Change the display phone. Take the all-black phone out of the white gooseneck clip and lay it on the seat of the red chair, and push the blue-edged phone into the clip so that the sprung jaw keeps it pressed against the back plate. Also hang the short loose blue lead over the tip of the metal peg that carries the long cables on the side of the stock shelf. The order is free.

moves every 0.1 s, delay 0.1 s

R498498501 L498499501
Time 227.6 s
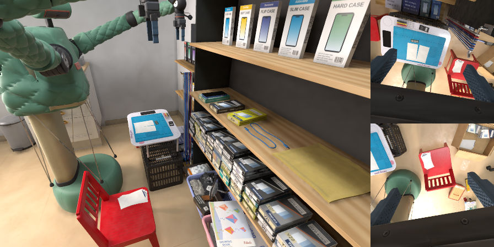C528 R471515456500600500533500406110e373488380 L493526613500600500533500406110e390490685

Re508502502
Re512510500
Re514515499
R499499500500500500482e514515499
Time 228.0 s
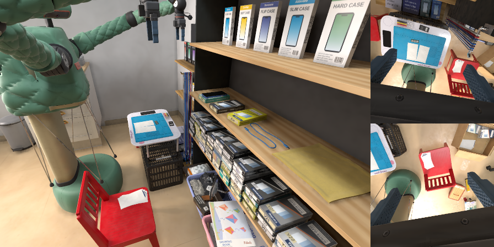C528 R471514456500600500533500406110e376493379 L493526613500600500533500406110e390490685

R499502499
R500506499500501499500 L498498501
R501516497500503497500e498503498
R504526493500504495500e498513495
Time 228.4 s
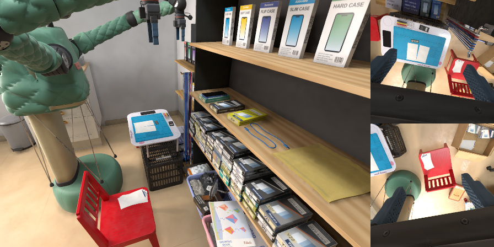C528 R472518455501600500531500405092e377498377 L493526613500600500533500406110e390490686

R507537491501505494500e501530491
R510548492501506493500e506547489
R512553496501506492500e510555491
R513554500501505492500e512559494
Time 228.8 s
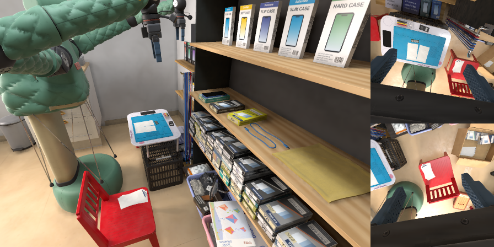C528 R477538452511599501523498403092e378519372 L493526613500600500533500406110e390490685

R513553505501504493500e514562498
R512553510502503494500
R511547510503503496500
R508536509503502497500
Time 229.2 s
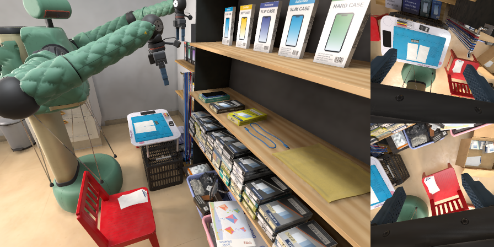C528 R483560455520598504518500402092e384546373 L493526613500600500533500406110e390490686

R506529508502501498500
R505529508502501499500e504505502
R509535508502502499500e507514504
R513547511503502500500e513534509
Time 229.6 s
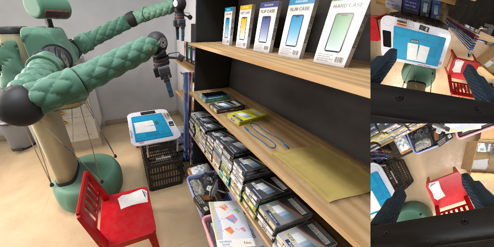C528 R487574460521598506516503401092e385549373 L493526613500600500533500406110e390490686

R515551510502503501500
R514553508501504502500
R514554503499505503500
R513553499496505503500
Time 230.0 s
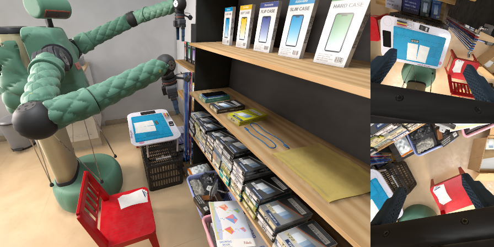C528 R494597462518598507510505401092e390566378 L494526613500600500533500406110e390490685

R511554496493505502500
R510555493491504502500 L498498501
R509555490488504501500
R509555489486504501500
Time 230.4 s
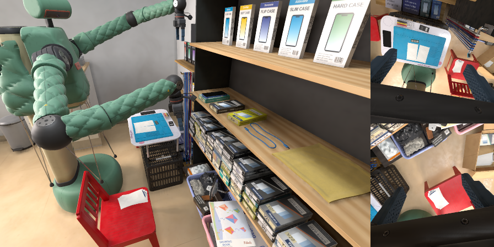C528 R499621460515599493504492400092e394579384 L493525613500600500533500406110e390490686

R508554490484504500500
R507553490482503499500
R506554491480502498500
R507554491478501497500
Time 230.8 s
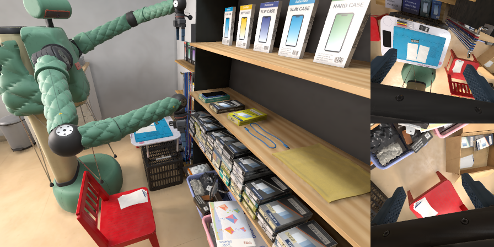C528 R503645455515594468500468405092e398591391 L493526613500600500533500406110e390490685

R508552494475499495500
R510550496472497493500
R512547498470495491500
R514542500469494489500
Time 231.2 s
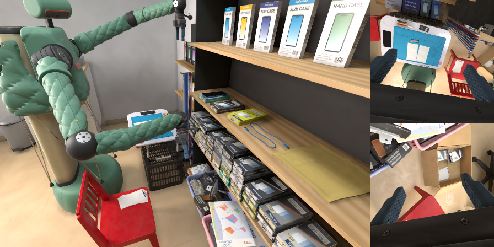C528 R508667453524573437498435424092e404605403 L493526613500600500533500406110e390490685

R515534501471491488500
R517532502471488487500
R517527499474485487500
R517526498476482488500
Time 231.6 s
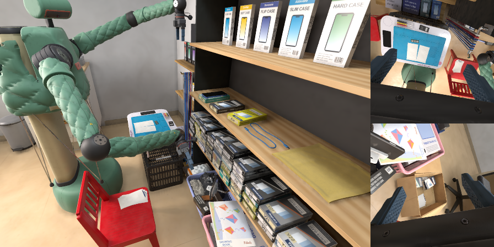C528 R515681454545538419493411455092e408614413 L493526613500600500533500406110e390490685

R516528494477478489500
R513530493478476492500
R507534491480474496500
R502537492482473499500
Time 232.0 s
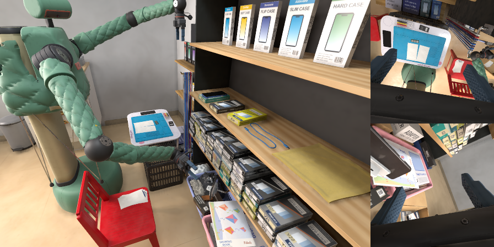C528 R521695452573507432492402482092e407617416 L493526613500600500533500406110e390490685

R495537492485475502500
R490533494488479504500
R491523496492486504500
R493515497496491502500
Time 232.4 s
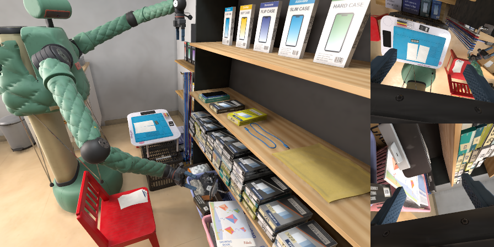C528 R518709449590500456499400498092e404618413 L493526613500600500533500406110e390490685

R496506499498495501500
R498501499
hold
hold
hold
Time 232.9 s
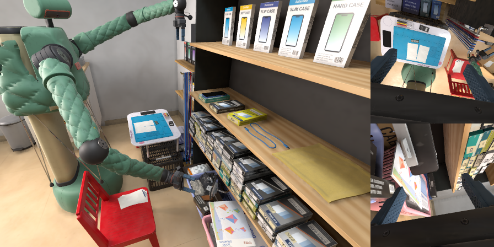C528 R517711449592500460500400500092e403618413 L493526613500600500533500406110e390490685

hold
R499497500
R499495501
hold
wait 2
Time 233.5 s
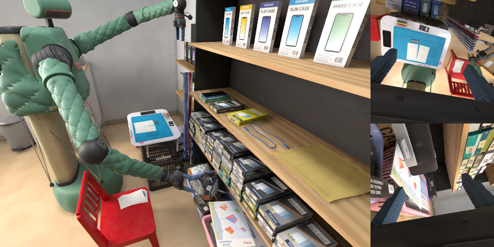C528 R517710449592500460500400500092e403618412 L493526613500600500533500406110e390490685

R503499499
R507501497
R514503494500501500500e509506514
R521504491
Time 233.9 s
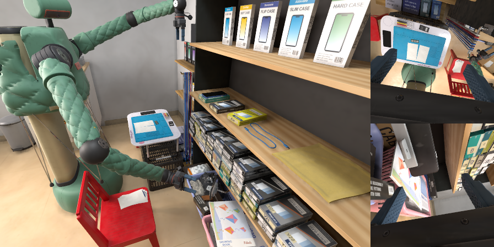C528 R521712448591500460500400500092e404618414 L493526613500600500533500406110e390490685

R528506487
R530507486
R526506488
R522503490
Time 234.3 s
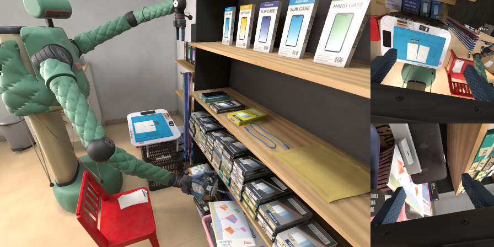C528 R533715442591500459500400500092e408621421 L493526613500600500533500406110e390490685

R518501492
R516499493
R512499495
R509498496
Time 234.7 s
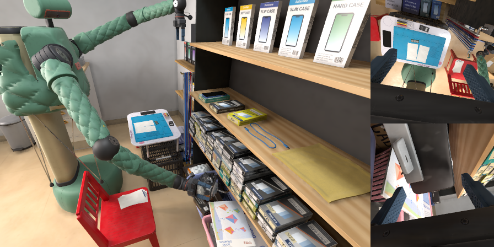C528 R540716439591500459500400500092e411623426 L493526613500600500533500406110e390490685

R504497497
hold
hold
R499498500500500500460
R499498500500500500460
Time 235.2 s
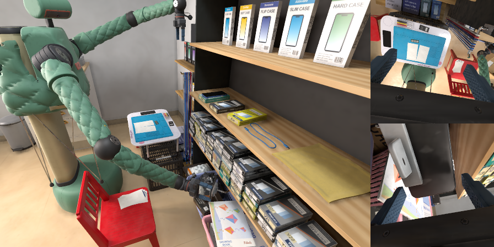C528 R541716439591500459500400500092e411623426 L493526613500600500533500406110e390490685

R499498501500500500460
R499497501500500500460
R499498501500500500490
R499498501500500500490
R499498501500500500490
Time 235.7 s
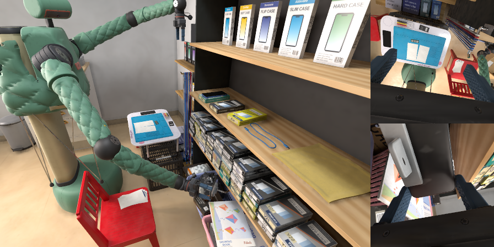C528 R541716439591500459500400500073e411623426 L493526613500600500533500406110e390490685

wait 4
R499493501
R499487501
R499479500e503491494
R497474500e503489491
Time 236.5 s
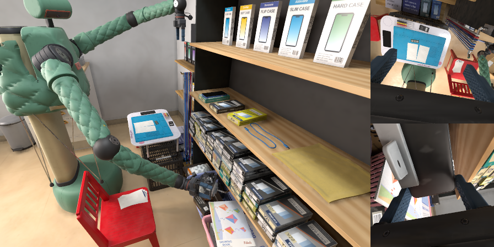C528 R541713439591500459501400500073e411620423 L494526613500600500533500406110e390490686

R491475504e499490489
R482482508e495495489
R470488513e491497488
R460492516501501500500e488498486
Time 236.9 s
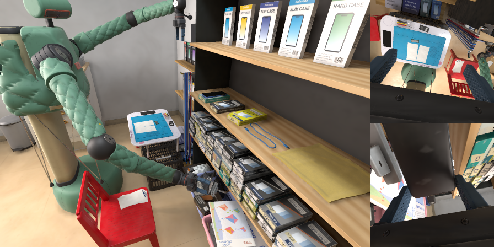C528 R534705442591501459501400500073e409615415 L493526613500600500533500406110e390490686

R452496513504503503500e486496483
R448500508508504506500e484493480
R452502500511506509500e485490480
R456505494513507511500e486489481
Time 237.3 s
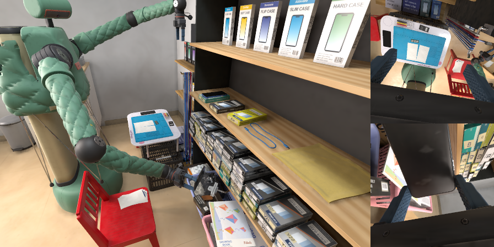C528 R514706445588513455509401490073e402610405 L493526613500600500533500406110e390490685

R461506491513507511500e487488482
R464508490513507511500e489488484
R464508490514507512500
R464507490514508512500
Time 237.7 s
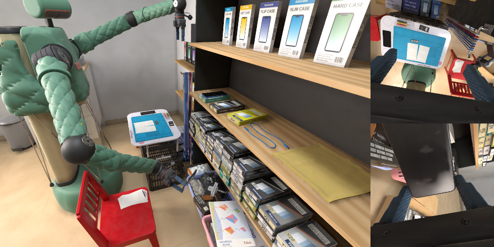C528 R498710441579537451524408470073e396603396 L493526613500600500533500406110e390490685

R463507490513508512500
R463507491513507512500
R463507491514507511500
R464507491514507511500
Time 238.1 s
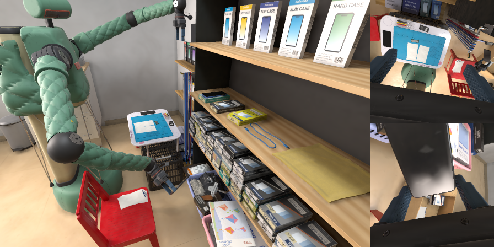C528 R483713437566559453536421451073e391595389 L493526613500600500533500406110e390490685

R463506491514508512500
R463507492513508512500e496480489
R462508492513507512500
R461510490514507512500
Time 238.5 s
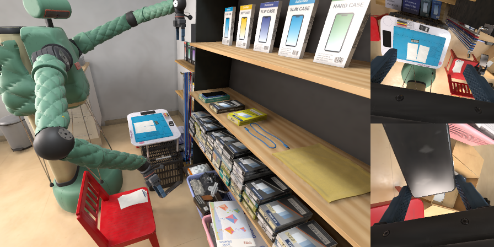C528 R467717434549577459542438434073e388586383 L493526613500600500533500406110e390490685

R458513490514507512500
R458515490514507512500
R456518489513507511500
R455522488513508511500
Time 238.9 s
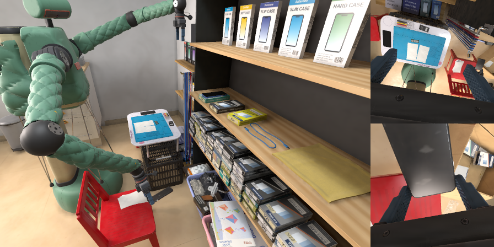C528 R449724429531591472544460419073e384578378 L493525613500600500533500406110e390490685

R453526488513507511500
R452528487513507512500
R452529487513507511500
R455527488512507510500
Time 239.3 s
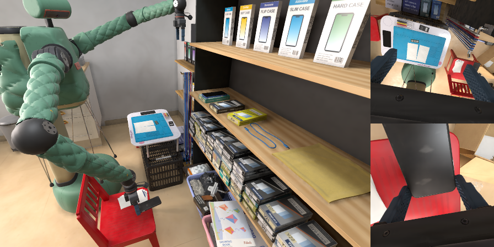C528 R430737424512598487540483410073e381576376 L493526613500600500533500406110e390490685

R460524489510505509500
R468518491508504507500
R477512494506503505500
R485507497504502503500
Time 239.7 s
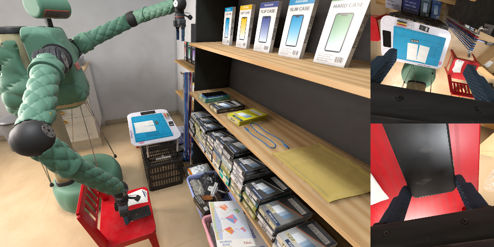C528 R416745420501600498535498406073e379578376 L493526613500600500533500406110e390490685

hold
R497499500
hold
hold
hold
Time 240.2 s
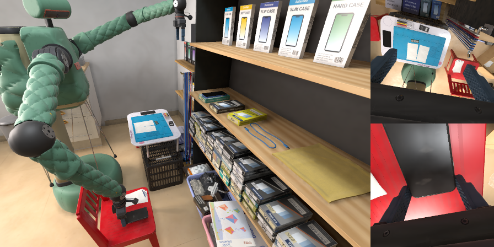C528 R415747419499600500534500406073e379578376 L493526613500600500533500406110e390490685

hold
hold
R499499500
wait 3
R500501501
R500505501
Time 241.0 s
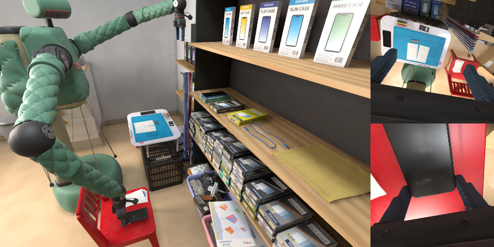C528 R415747419499600500534500406073e379579376 L493526613500600500533500406110e390490685

R499512501500500499500
R499516500e504518508
R500516500500501498500
R501512500
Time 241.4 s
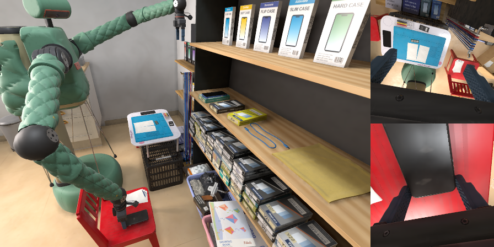C528 R415754420500600500534500406073e380584379 L493526613500600500533500406110e390490685

R499508500500500499500
R499505500
hold
hold
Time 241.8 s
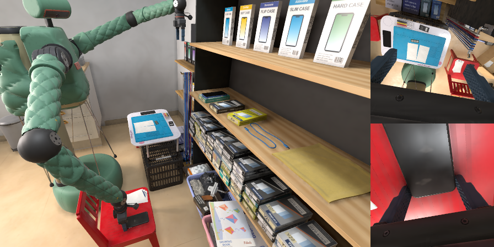C528 R414757419500600500534500406073e380587380 L493526613500600500533500406110e390490686

hold
R500498501500500500520
hold
hold
hold
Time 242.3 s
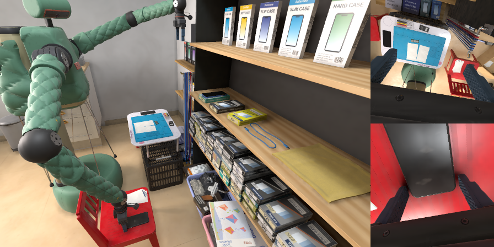C528 R415757419500600500534500406093e380587380 L493526613500600500533500406110e391490685

R500496500
R501491501
R504482502
R506473503
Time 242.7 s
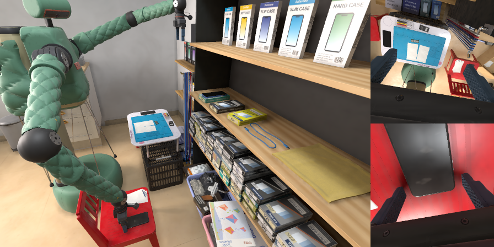C528 R415755420500600500534500406093e380585379 L493526613500600500533500406110e391490685

R509465504
R511461507
R514460512501500499500
R517460516501500498500
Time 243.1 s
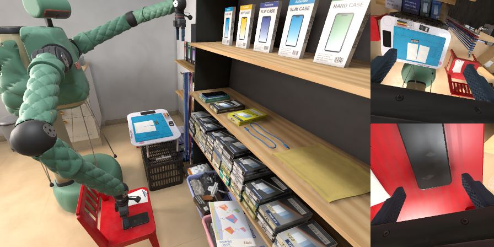C528 R420741422501600500534500406093e381574375 L493526613500600500533500406110e390490686

R522457521501500497500
R524456525501500497500
R525455528501500497500
R526454529501500497500
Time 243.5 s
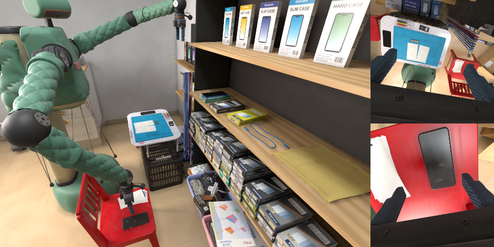C528 R429724431505600501534500406093e381564374 L493526613500600500533500406110e391490685

R525455528501500497500
R524456527501500497500
R525456528502500497500
R525456528502500497500
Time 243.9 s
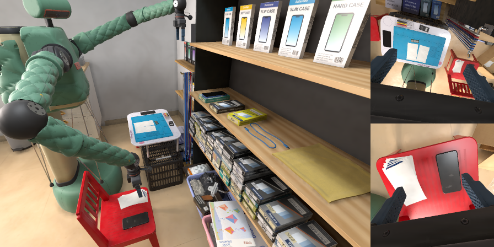C528 R440705443509600503534500406093e382558373 L493526613500600500533500406110e390490685

R526455528501500496500
R525455528501500497500
R525455528501500497500
R526454529501500496500
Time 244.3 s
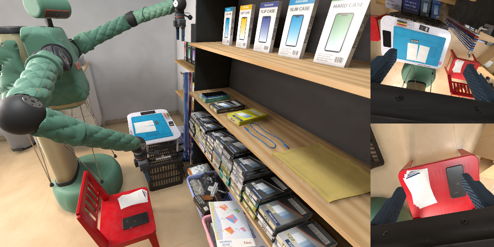C528 R451687455513599505534500406093e383554373 L493526613500600500533500406110e390490685

R525455528501501496500
R525454528501501497500
R525455528501500497500
R525454529502500497500
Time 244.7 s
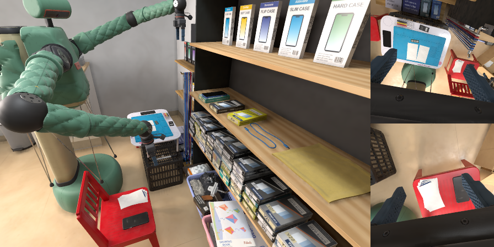C528 R461668467518598506533500406093e385555374 L493526613500600500533500406110e390490685

R525456528501500497500
R526454528501500496500
R526455529501500496500e518514510
R525455528501500497500
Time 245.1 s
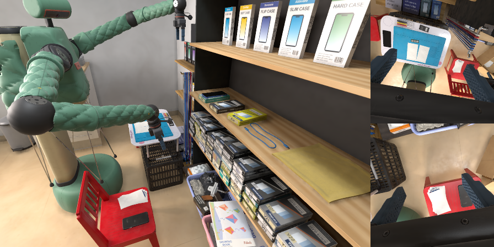C528 R472650479523597508533500406093e390558377 L493526613500600500533500406110e390490685

R525454529501500497500
R525454529501500496500
R526454529501500496500
R526454528501500496500
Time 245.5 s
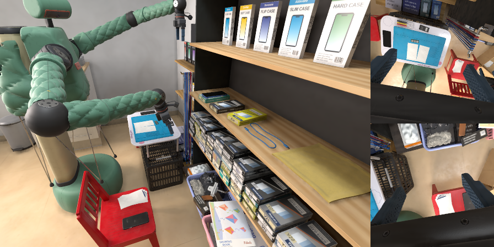C528 R483632491527596509533500406093e399564383 L493526613500600500533500406110e390490685

R525455527501500497500
R525454528501500497500
R525454529501500496500
R525455528501500496500
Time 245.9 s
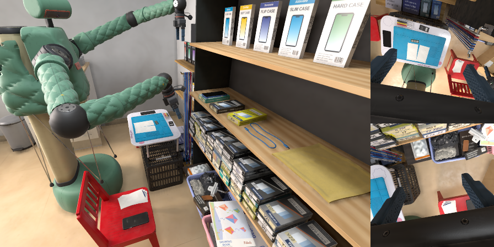C528 R494613502531594511533500406093e410570392 L493526613500600500533500406110e390490685

R526457528501500497500
R529458528501500497500e535508533
R533461527501501497500
R538465525
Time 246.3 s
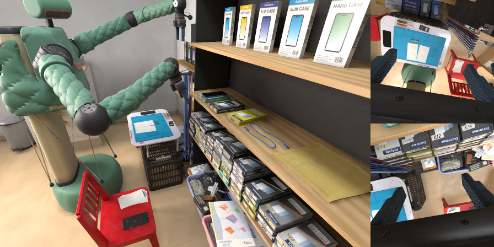C528 R506595514536593512533500406093e424573405 L493526613500600500533500406110e390490685

R539473522501500498500
R536482517
R528489511
R519492507
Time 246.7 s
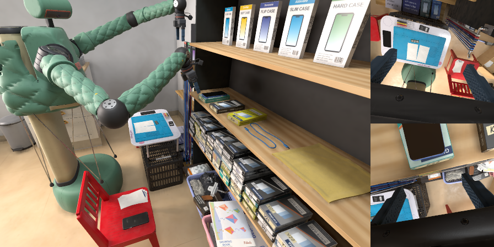C528 R522586522537592513533501406093e434574417 L493526613500600500533500406110e390490685

R510494504
hold
hold
hold
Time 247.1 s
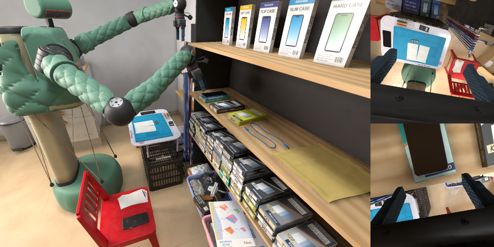C528 R526585524537592513533500405093e436574419 L493525613500600500533500406110e390490685

hold
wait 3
R501501501499500500490
R505504503
R511509505
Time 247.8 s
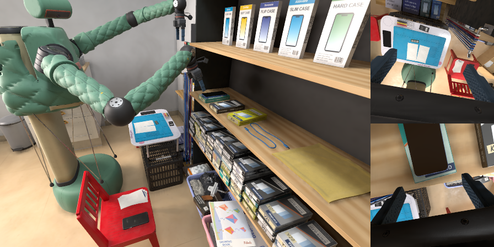C528 R527586524537592513533500405090e436575420 L493526613500600500533500406110e390490685

R516513507
R516515507
R514514506500500500500
R509512504
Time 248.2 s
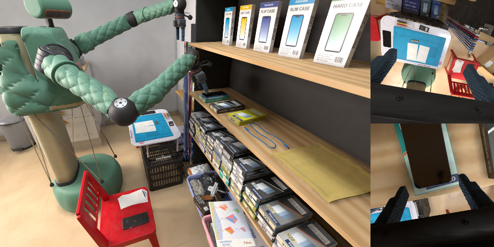C528 R534592527537592512533500405083e438577425 L493526613500600500533500406110e390490685

R504510502
R501509501e503503506
R500506501
R500502500
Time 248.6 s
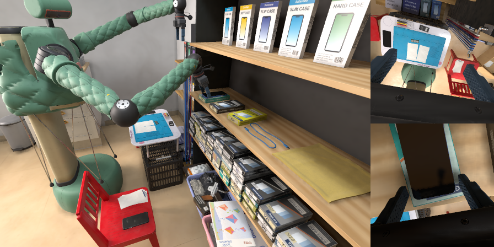C528 R536597527537592513533500405083e438578425 L493526613500600500533500406110e390490685

hold
hold
R499498501500500500460
R499498501500500500460
R498498501500500500460
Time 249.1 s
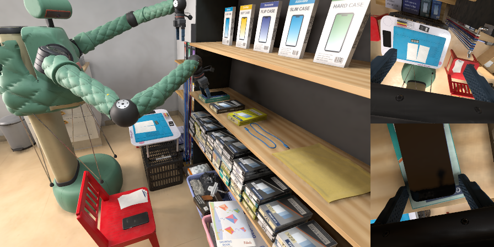C528 R536598527537592513533500406083e438578425 L493526613500600500533500406110e390490685

R498498500500500500460
R499498500500500500490
R499498500499500500490
R499498501499500500490
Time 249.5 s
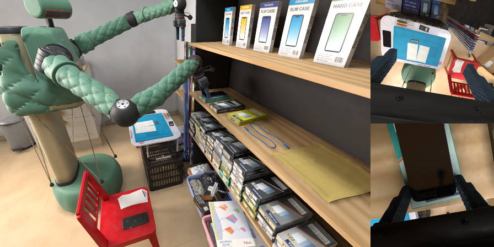C528 R536598527537592512533500406073e438578425 L493526613500600500533500406110e390490685

R498498501500500500500
hold
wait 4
R497493500
R494489498
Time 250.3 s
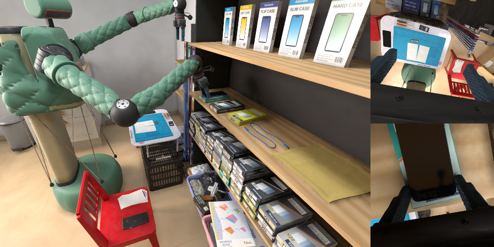C528 R536598527537592512533500406073e438578425 L493526613500600500533500406110e390490685

R486484495
R476484491
R464488485
R455494480
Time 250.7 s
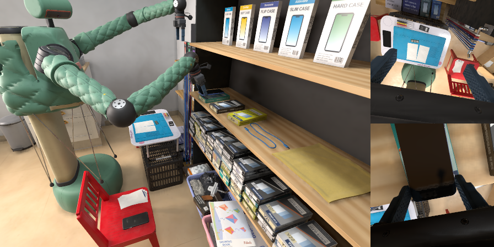C528 R527593523537592512533500405073e434576418 L493526613500600500533500406110e390490685

R449498477
R448499478
R446499477e469487464 L499499501
R447500476
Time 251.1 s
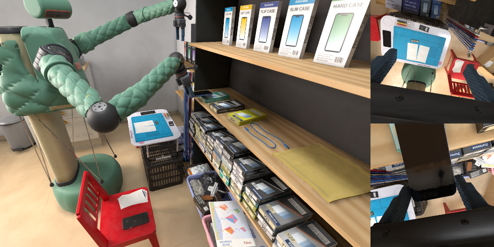C528 R506593513537592512533499406073e421572402 L493525613500600500533500406110e390490686

R451505473498499499500
R459513472496497496500
R476526471492495492500
R493537471489494490500
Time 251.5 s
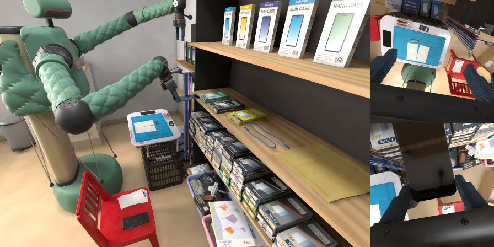C528 R490599501542590508536491407073e406564387 L493525613500600500533500406110e390490686

R504543473487494489500
R508544474487493487500
R509544474486493487500 L498499501
R508541474487493487500
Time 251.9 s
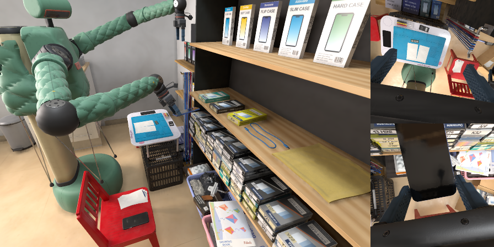C528 R493618490557582497541468415073e399563382 L493526613500600500533500406110e391490685

R508541474487493487500
R508542474487493487500
R509543475486493487500
R509542475486493487500 L499499500
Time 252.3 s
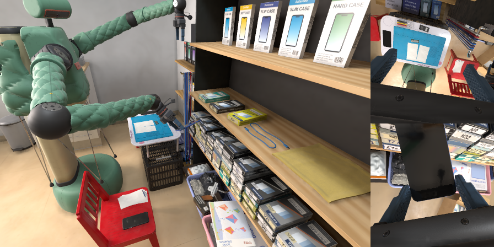C528 R497636479571569489542445427073e395566380 L493526613500600500533500406110e390490686

R509543475486493486500e499514502
R508542475487493487500e499516503
R508541476487493487500e499520504
R508542475487493487500
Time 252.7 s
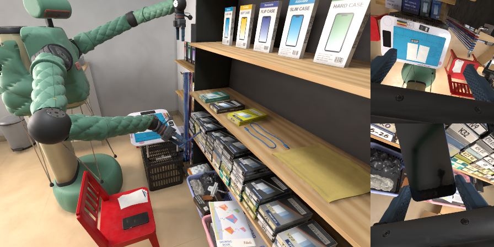C528 R501655468584552485537426444073e393571381 L493526613500600500533500406110e390490685

R509542475486493487500 L498498501
R508541476487493487500
R507542476487493487500
R507541477487493487500
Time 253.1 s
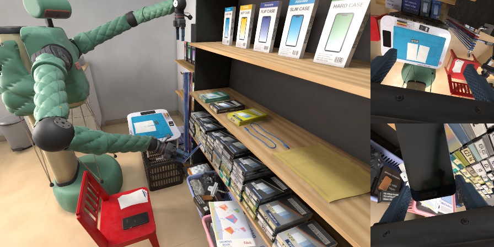C528 R505673458593533487526411463073e392581383 L493526613500600500533500406110e390490686

R508542477486493487500
R510541477487493487500e505536518
R515541477487493487500
R523538478488494488500
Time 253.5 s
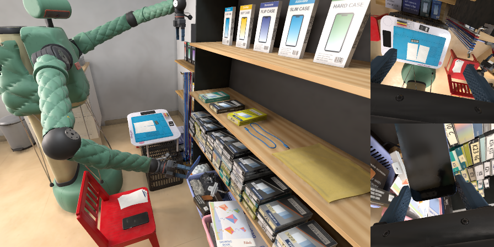C528 R510691448599513493511402483073e393594389 L493526613500600500533500406110e390490686

R533533480490495491500
R542524484493496493500
R546514488495498495500
R547509491497499496500e524527536
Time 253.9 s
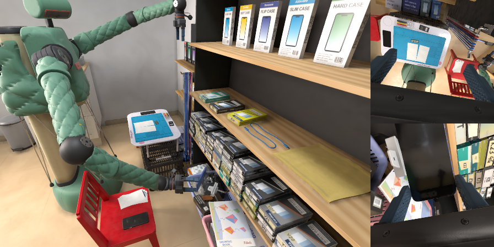C528 R527704441600501498501400496073e398608401 L493526613500600500533500406110e390490686

R540505492498500497500e523520533
R532503493
R522501493
R514498494
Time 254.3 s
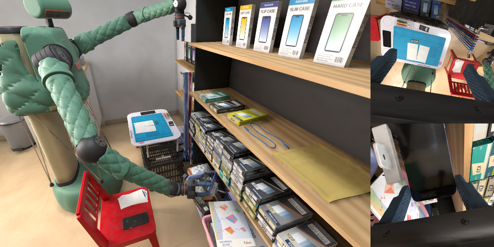C528 R541707438600499499499400498073e405613410 L493526613500600500533500406110e390490686

R506497497
hold
hold
hold
hold
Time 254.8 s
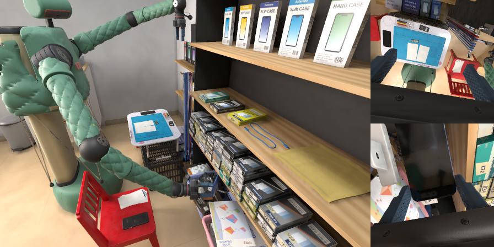C528 R543707437600499498499400498073e406613411 L493526613500600500533500406110e390490686

R499497500
hold
R500497499
hold
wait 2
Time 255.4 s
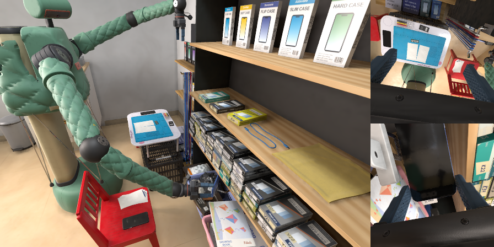C528 R543707437600499498499400498073e406613411 L493526613500600500533500406110e390490686

R499499501500499499500
R499501501
R499504502
R499506502
R499505502
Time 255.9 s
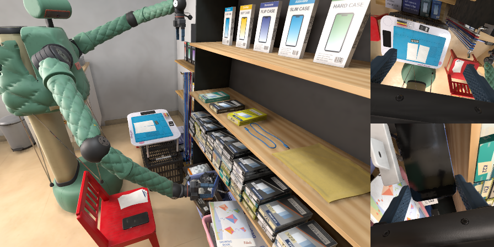C528 R543709437600498499498400498073e406615413 L493526613500600500533500406110e390490686

R498503502
R497500501
R495500502
R492500503
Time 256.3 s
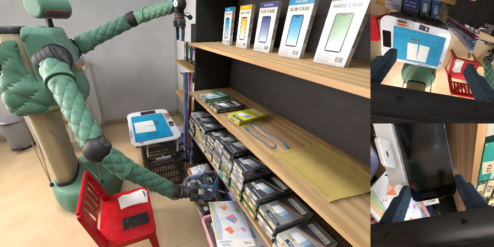C528 R542710438600498499498400498073e406616414 L493525613500600500533500406110e390490686

R490500504
R489500505
R489500506
R490499505
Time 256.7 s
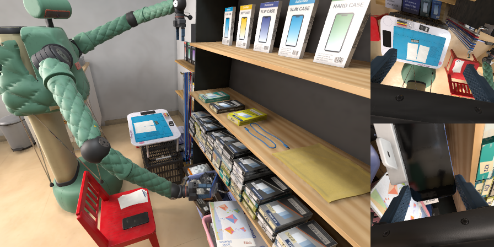C528 R540711439600498498498400498073e404616413 L493526613500600500533500406110e390490685

R492498504
R494499504
R495500503
R496502503
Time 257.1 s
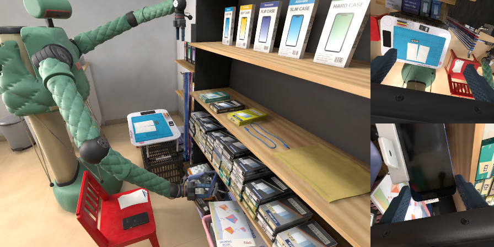C528 R539711439600497498497400498073e404616412 L493526613500600500533500406110e390490686

R497503503
hold
hold
hold
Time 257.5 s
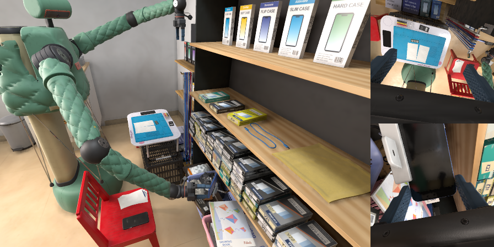C528 R539712439600498498498400498073e404617413 L493526613500600500533500406110e390490686

R498501501500499501500
R500503501
R501505501499499501500
R500506501499500501500
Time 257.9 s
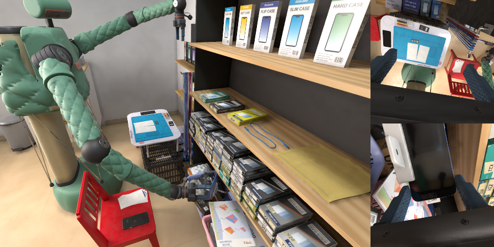C528 R540714439600498499498400499073e405618415 L493526613500600500533500406110e390490686

R500506500
R499504501
R499501501
hold
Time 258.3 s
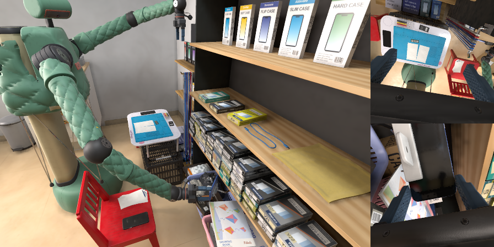C528 R540716439600499499499400499073e405620417 L493526613500600500533500406110e390490686

hold
R498498501499500501515
hold
hold
hold
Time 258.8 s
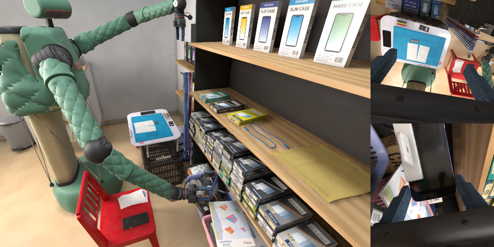C528 R540716439600500499500400500086e405620416 L493526613500600500533500406110e390490686

hold
hold
R497497500
R493497500
R484496500
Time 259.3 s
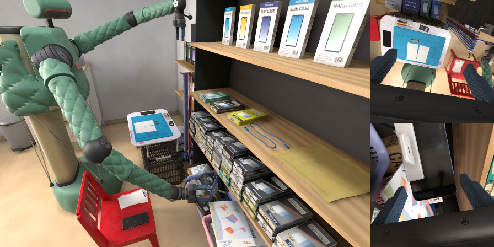C528 R539716439600500499500400500088e405619415 L493526613500600500533500406110e390490686

R473494502
R463489500500501500500
R457482499500501502500e484480471
R463472495499501505460e487468466
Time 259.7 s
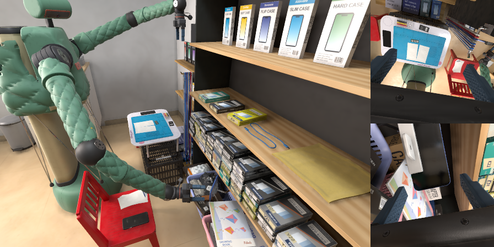C528 R527714439600501498501400500088e398613405 L493526613500600500533500406110e390490686

R479459491497502509460
R495450488497503512460
R503447487497504513460
R507447486497504513477 L499499501
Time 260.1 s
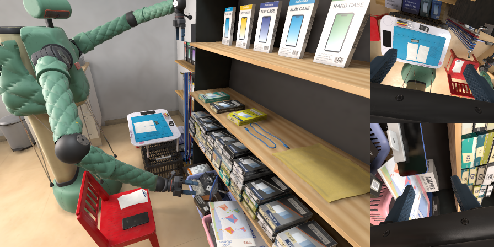C528 R520697435599515494515401503048e394592389 L493526613500600500533500406110e390490686

R508447487497504513500
R507448487497504513500
R507447487497503513500
R508448487497503513500
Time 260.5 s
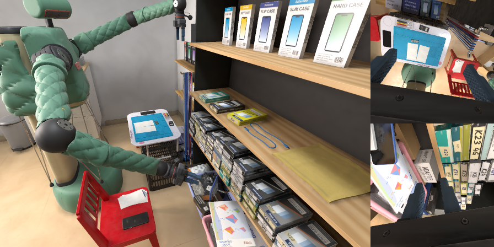C528 R523676429594533486534406506027e392573381 L493526613500600500533500406110e390491686

R509446487496502513500
R509449489496501513500
R511448489497501513500
R513447489497500514500
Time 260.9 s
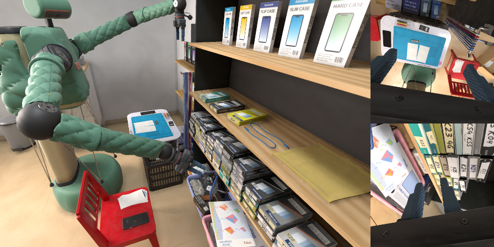C528 R527655424585549482551415510027e389558376 L493526613500600500533500406110e390491686

R514449491497498514500
R516447491497497513500
R515450492497497513500
R516450492497497513500
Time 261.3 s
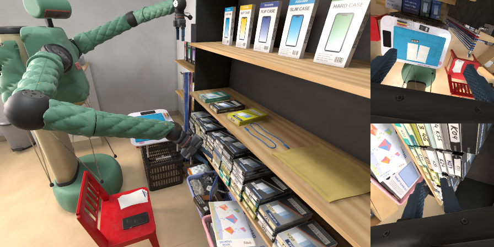C528 R534634420575564481566427515027e388551375 L493526613500600500533500406110e390491686

R516450493497496513500
R517449493497496513500
R517448493496496513500e523505512
R519451494497496513500e529507516
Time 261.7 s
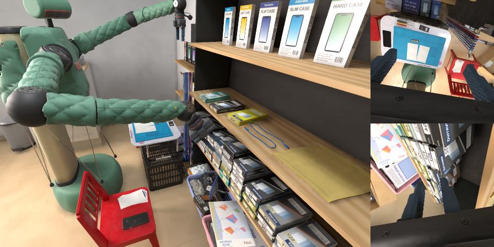C528 R541614417562576482578441522027e393550377 L493526613500600500533500406110e390491686

R525450497497496512500e538509522
R532459502497497510500e545516529
R539471508498498506500e551517535
R541483511499499504500
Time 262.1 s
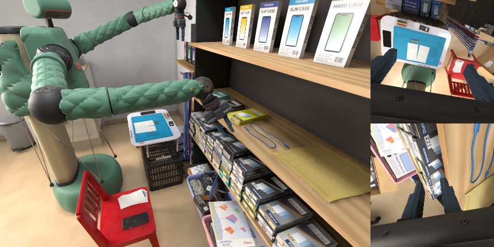C528 R553596416550584482585456529027e408554387 L493526613500600500533500406110e390490686

R537491512
R528495511
R517497507
R509497503 L497497500
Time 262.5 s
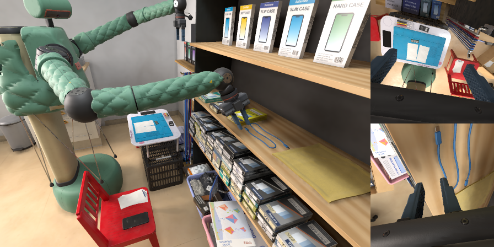C528 R568593421548586482586458529027e419557396 L494526613500600500533500406110e390490686

hold
hold
hold
R499498501 L499499501
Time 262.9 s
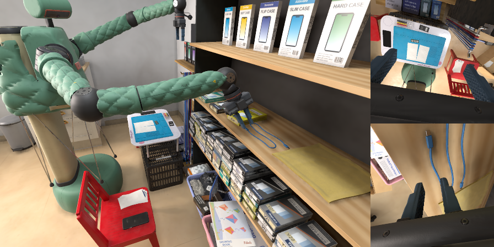C528 R569593421549585482586458529027e420557397 L493525613500600500533500406110e390490686

hold
hold
R498497501
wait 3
R501500501499500502500
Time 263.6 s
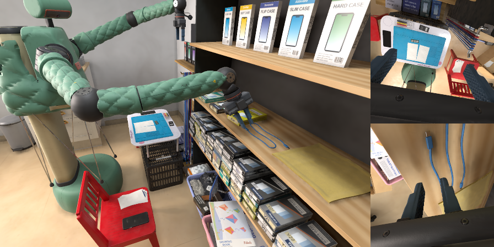C528 R569593422549585481586458529027e420557397 L493525613500600500533500406110e390490686

R504502502498500504500
R509505505497500508500
R513507506495500513500
R516509508494500516500
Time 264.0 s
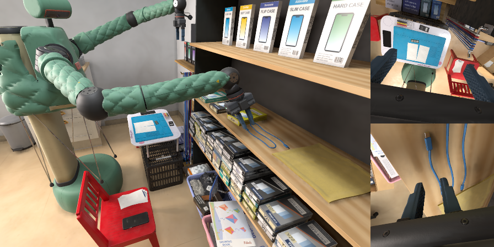C528 R572595423541589479589466531027e429558406 L493525613500600500533500406110e390490686

R517510508494501517500
R516509507494501516500
R514507507494500514500
R511506506495500510500
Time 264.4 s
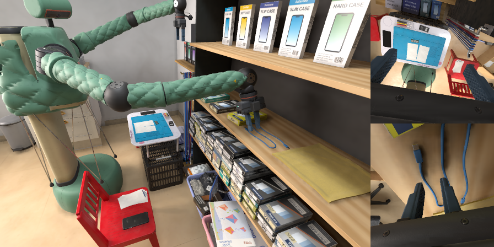C528 R580600425519594471594491532027e444556427 L494526613500600500533500406110e390490686

R507505505497500506500
R504505503498500503500
R503505502 L498498499
hold
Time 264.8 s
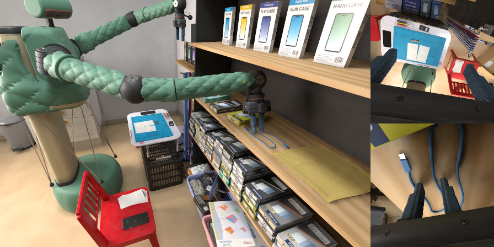C528 R584604427511594467595500532027e450556437 L493525613500600500533500406110e390490686

hold
R498498501 L498499501
hold
R498498501500500500473
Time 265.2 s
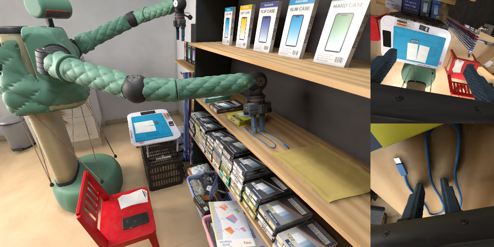C528 R584605427511594467595500532027e450556437 L493526613500600500533500406110e390490686

hold
hold
hold
L498498501
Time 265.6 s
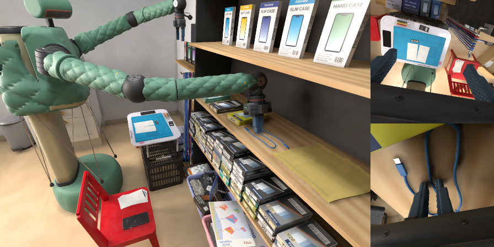C528 R584605427511594467595500532003e450556437 L493526613500600500533500406110e390490686

hold
hold
hold
R495496500501500497500
R491494498502500494500
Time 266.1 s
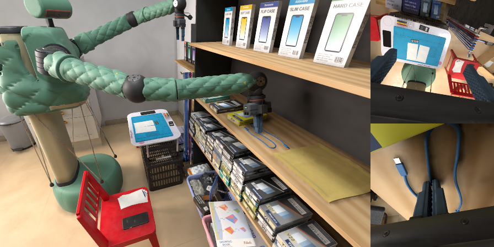C528 R584604427512594467595499532003e449556435 L493526613500600500533500406110e390490686

R484491494504500490500
R478488493505500487500e472506457 L498498500
R471483491506500485500
R467480492506500485500
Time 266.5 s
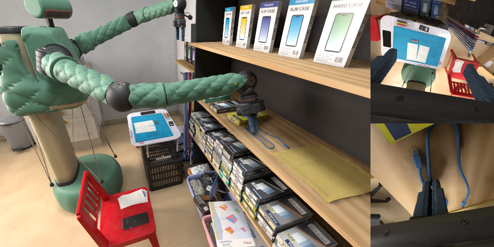C528 R576600424528592473593481532003e435558414 L493526613500600500533500406110e390490686

R461476491507500484500
R457473491507500484500 L499499502
R453470495507499485500
R452470501508499487500
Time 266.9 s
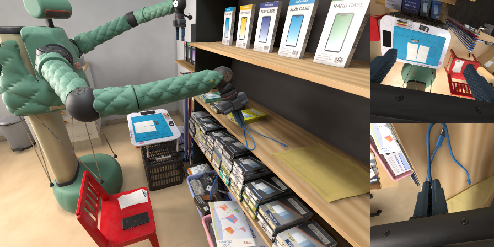C528 R559590420549585481586457529003e412554390 L493526613500600500533500406110e390490686

R453470512508498491500
R456471522509498495500
R458473533509497499500
R461476539509497502500 L499499501
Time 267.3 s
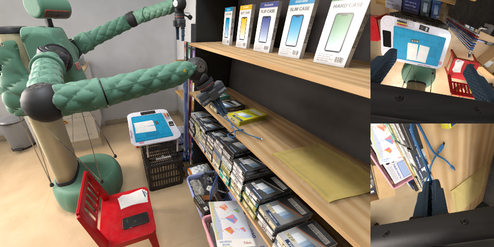C528 R541579428557582492581447525003e395547378 L493525613500600500533500406110e390491686

R463477543509496504500
R464478544508496504500
R465479546507497504500
R466481548507497504500
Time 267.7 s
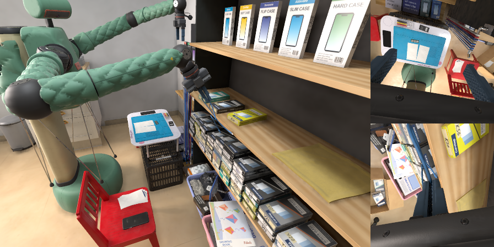C528 R526571445553585503582448523003e391544376 L493526613500600500533500406110e390491686

R468483551506498504500
R471486551505499504500
R473490553503499503500e521507511 L499499500
R475492553502500503500e525508514
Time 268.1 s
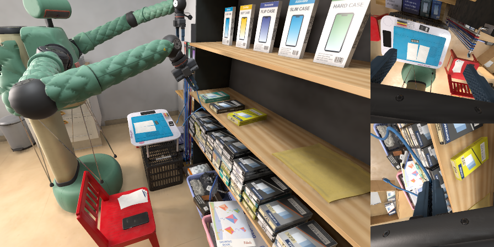C528 R514566466548587510584451521003e395545378 L493526613500600500533500406110e390491686

R477495554e530510518
R478497555501501502500
R479497554500501502500
R479498554500501502500
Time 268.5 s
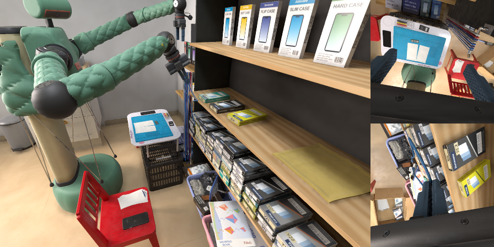C528 R504565489546588510586453520003e407549385 L493526613500600500533500406110e391491685

R480498553500501502500
R480498553500502502500
R479498555499502502500e540511535
R479498554499501502500
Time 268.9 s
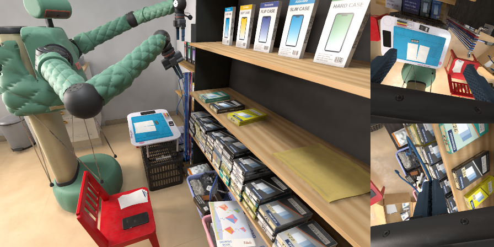C528 R496565511544590509588455518003e421553398 L493526613500600500533500406110e391491685

R479498555500501502500
R479499555500501502500
R480499553499501502500
R482498550499502502500
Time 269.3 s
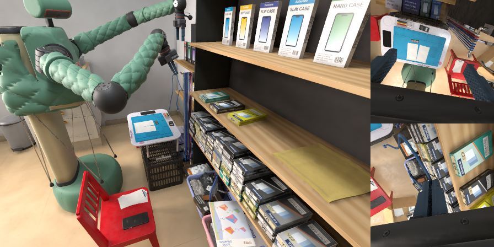C528 R488565534541591507589458517003e436557415 L493526613500600500533500406110e391490685

R483498545499502502500e530504543
R486498539498501502500e525493537
R487497535497501502500e522480533
R488497534497501502500e520472531
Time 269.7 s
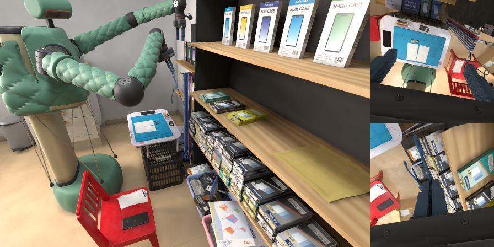C528 R482565551539592503591461516003e447553431 L493526613500600500533500406110e391490685

R489497532496501502500e518467529
R490498530496501503500e515467528 Le505503494
R492497524497501502500e512473523 Le506501494
R494498515e507485517
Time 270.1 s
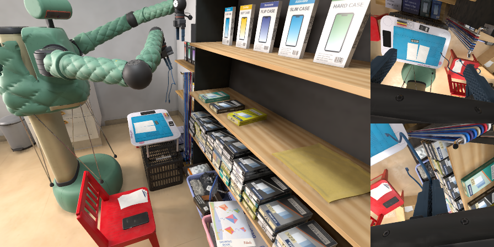C528 R478565563536593498592465516003e453539441 L493525613500600500533500406110e390489685

R496499507e504496510
R498499502500500501500e502501505 Le505505496
hold
hold
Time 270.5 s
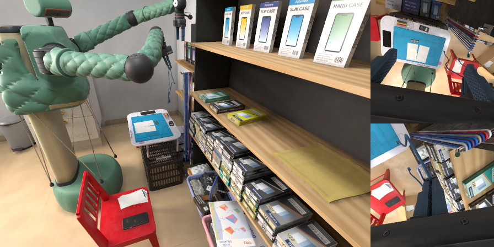C528 R478565564535594497593466516003e454538443 L493526613500600500533500406110e390490685

hold
hold
R498498501
hold
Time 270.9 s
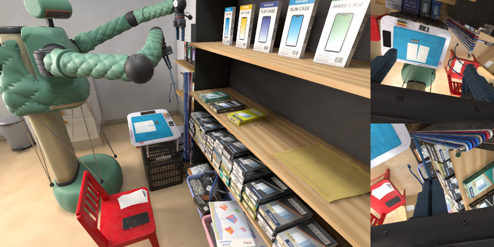C528 R478565564535594497593466516003e454537443 L493526613500600500533500406110e390490685

hold
L498498501
hold
hold
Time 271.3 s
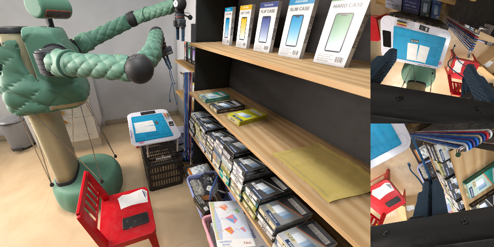C528 R478565564535594497593466516003e454537443 L493525613500600500533500406110e390490685

hold
R503498502
R509499504
R516499507
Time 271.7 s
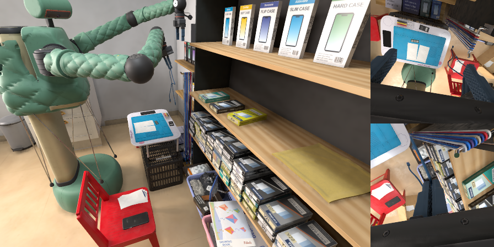C528 R480565565535594497593466516003e454537444 L493525613500600500533500406110e390490685

R522499509
R525499510
R526500510500500499500
R525500510
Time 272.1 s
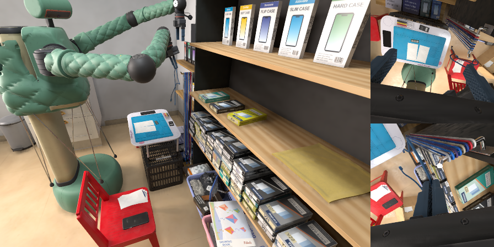C528 R490565569535594497593466516003e456538448 L493526613500600500533500406110e390490685

R523501509
R516503507
R509506505e503504508
R504507503e502505505
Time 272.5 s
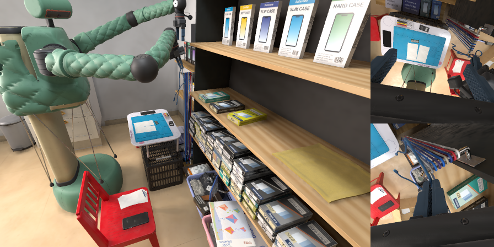C528 R498567572535594497593466516003e457539451 L493526613500600500533500406110e390489685

R501506501e502506505
R499504501e501505505
hold
hold
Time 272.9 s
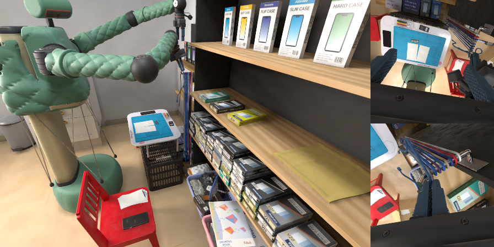C528 R499570572535593497592465516003e457539451 L493526613500600500533500406110e390490685

hold
hold
R499498500500500500511
hold
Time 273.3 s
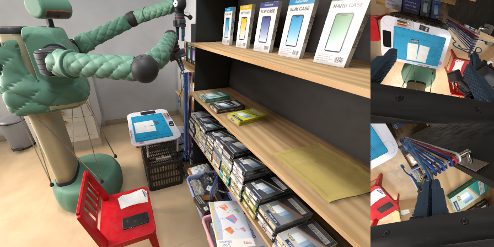C528 R499570572535593497592466516003e457539451 L493525613500600500533500406110e390490685

hold
hold
R498499501
hold
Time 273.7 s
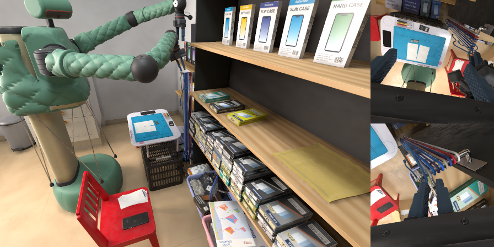C528 R499569572535593497592465516014e457539451 L493526613500600500533500406110e390490685

hold
R499499501
hold
hold
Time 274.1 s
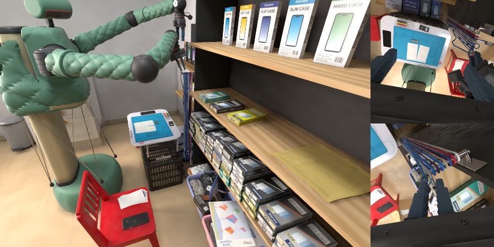C528 R499569572535593497592465516014e457539452 L493525613500600500533500406110e390490685

R499499501
R500499501
hold
R499498501
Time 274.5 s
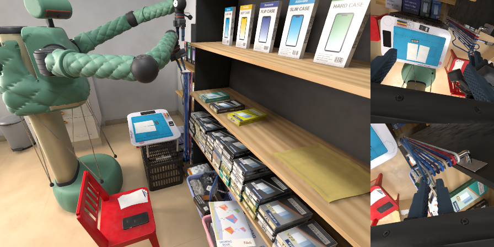C528 R500570572535594497593466516014e457539452 L493526613500600500533500406110e390490685

R498495501
R497492501
R496487499
R493480497
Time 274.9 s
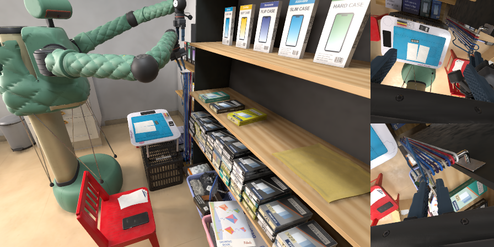C528 R499567572535594497592466516014e457538452 L493525613500600500533500406110e390490685

R486477493500500500540
R477479486500500500540
R469483480500500500540
R464485476500500500538
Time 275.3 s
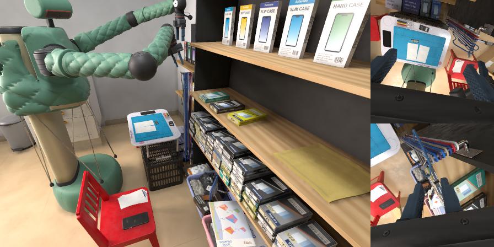C528 R491559566535593497592465516050e455535446 L493525613500600500533500406110e390490685

R464487477e490491479
R468489479e488478478
R476491485e491483485
R484493491
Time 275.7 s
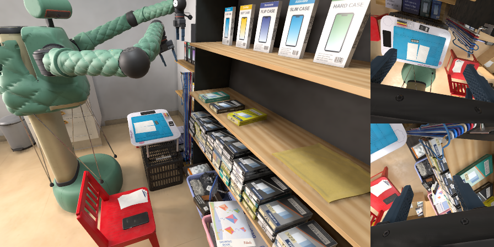C528 R478555557536593497592465516066e450529436 L493525613500600500533500406110e390490685

R491496495
hold
hold
hold
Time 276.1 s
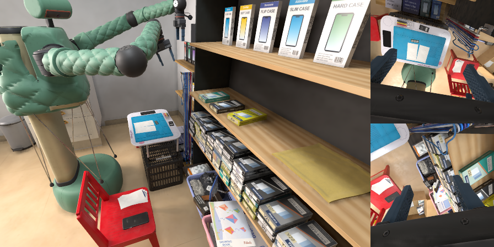C528 R476555556535594497592466516066e449529435 L493526613500600500533500406110e390490685

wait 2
R498498501
hold
R498499502
hold
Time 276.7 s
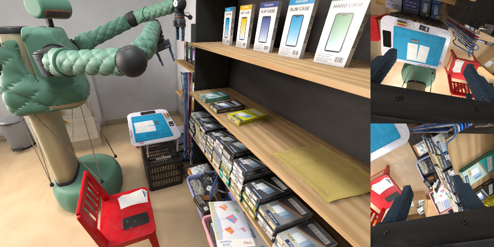C528 R476555556535594497593466516066e449528435 L493525613500600500533500406110e390490685

hold
hold
hold
hold
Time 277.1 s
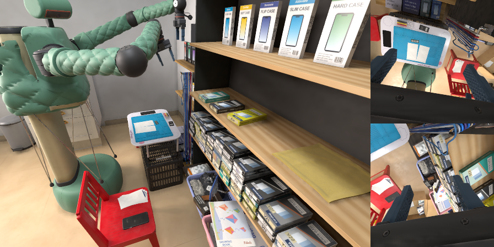C528 R476555556535594497593466516066e449528435 L493525613500600500533500406110e390490685

hold
hold
hold
hold
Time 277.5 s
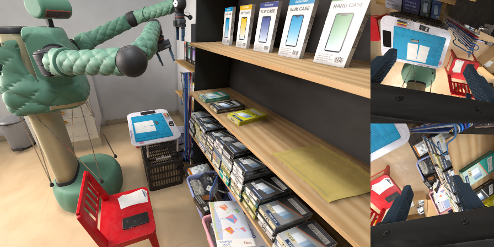C528 R476555556535594497593466516066e449528435 L493525613500600500533500406110e390490685

done
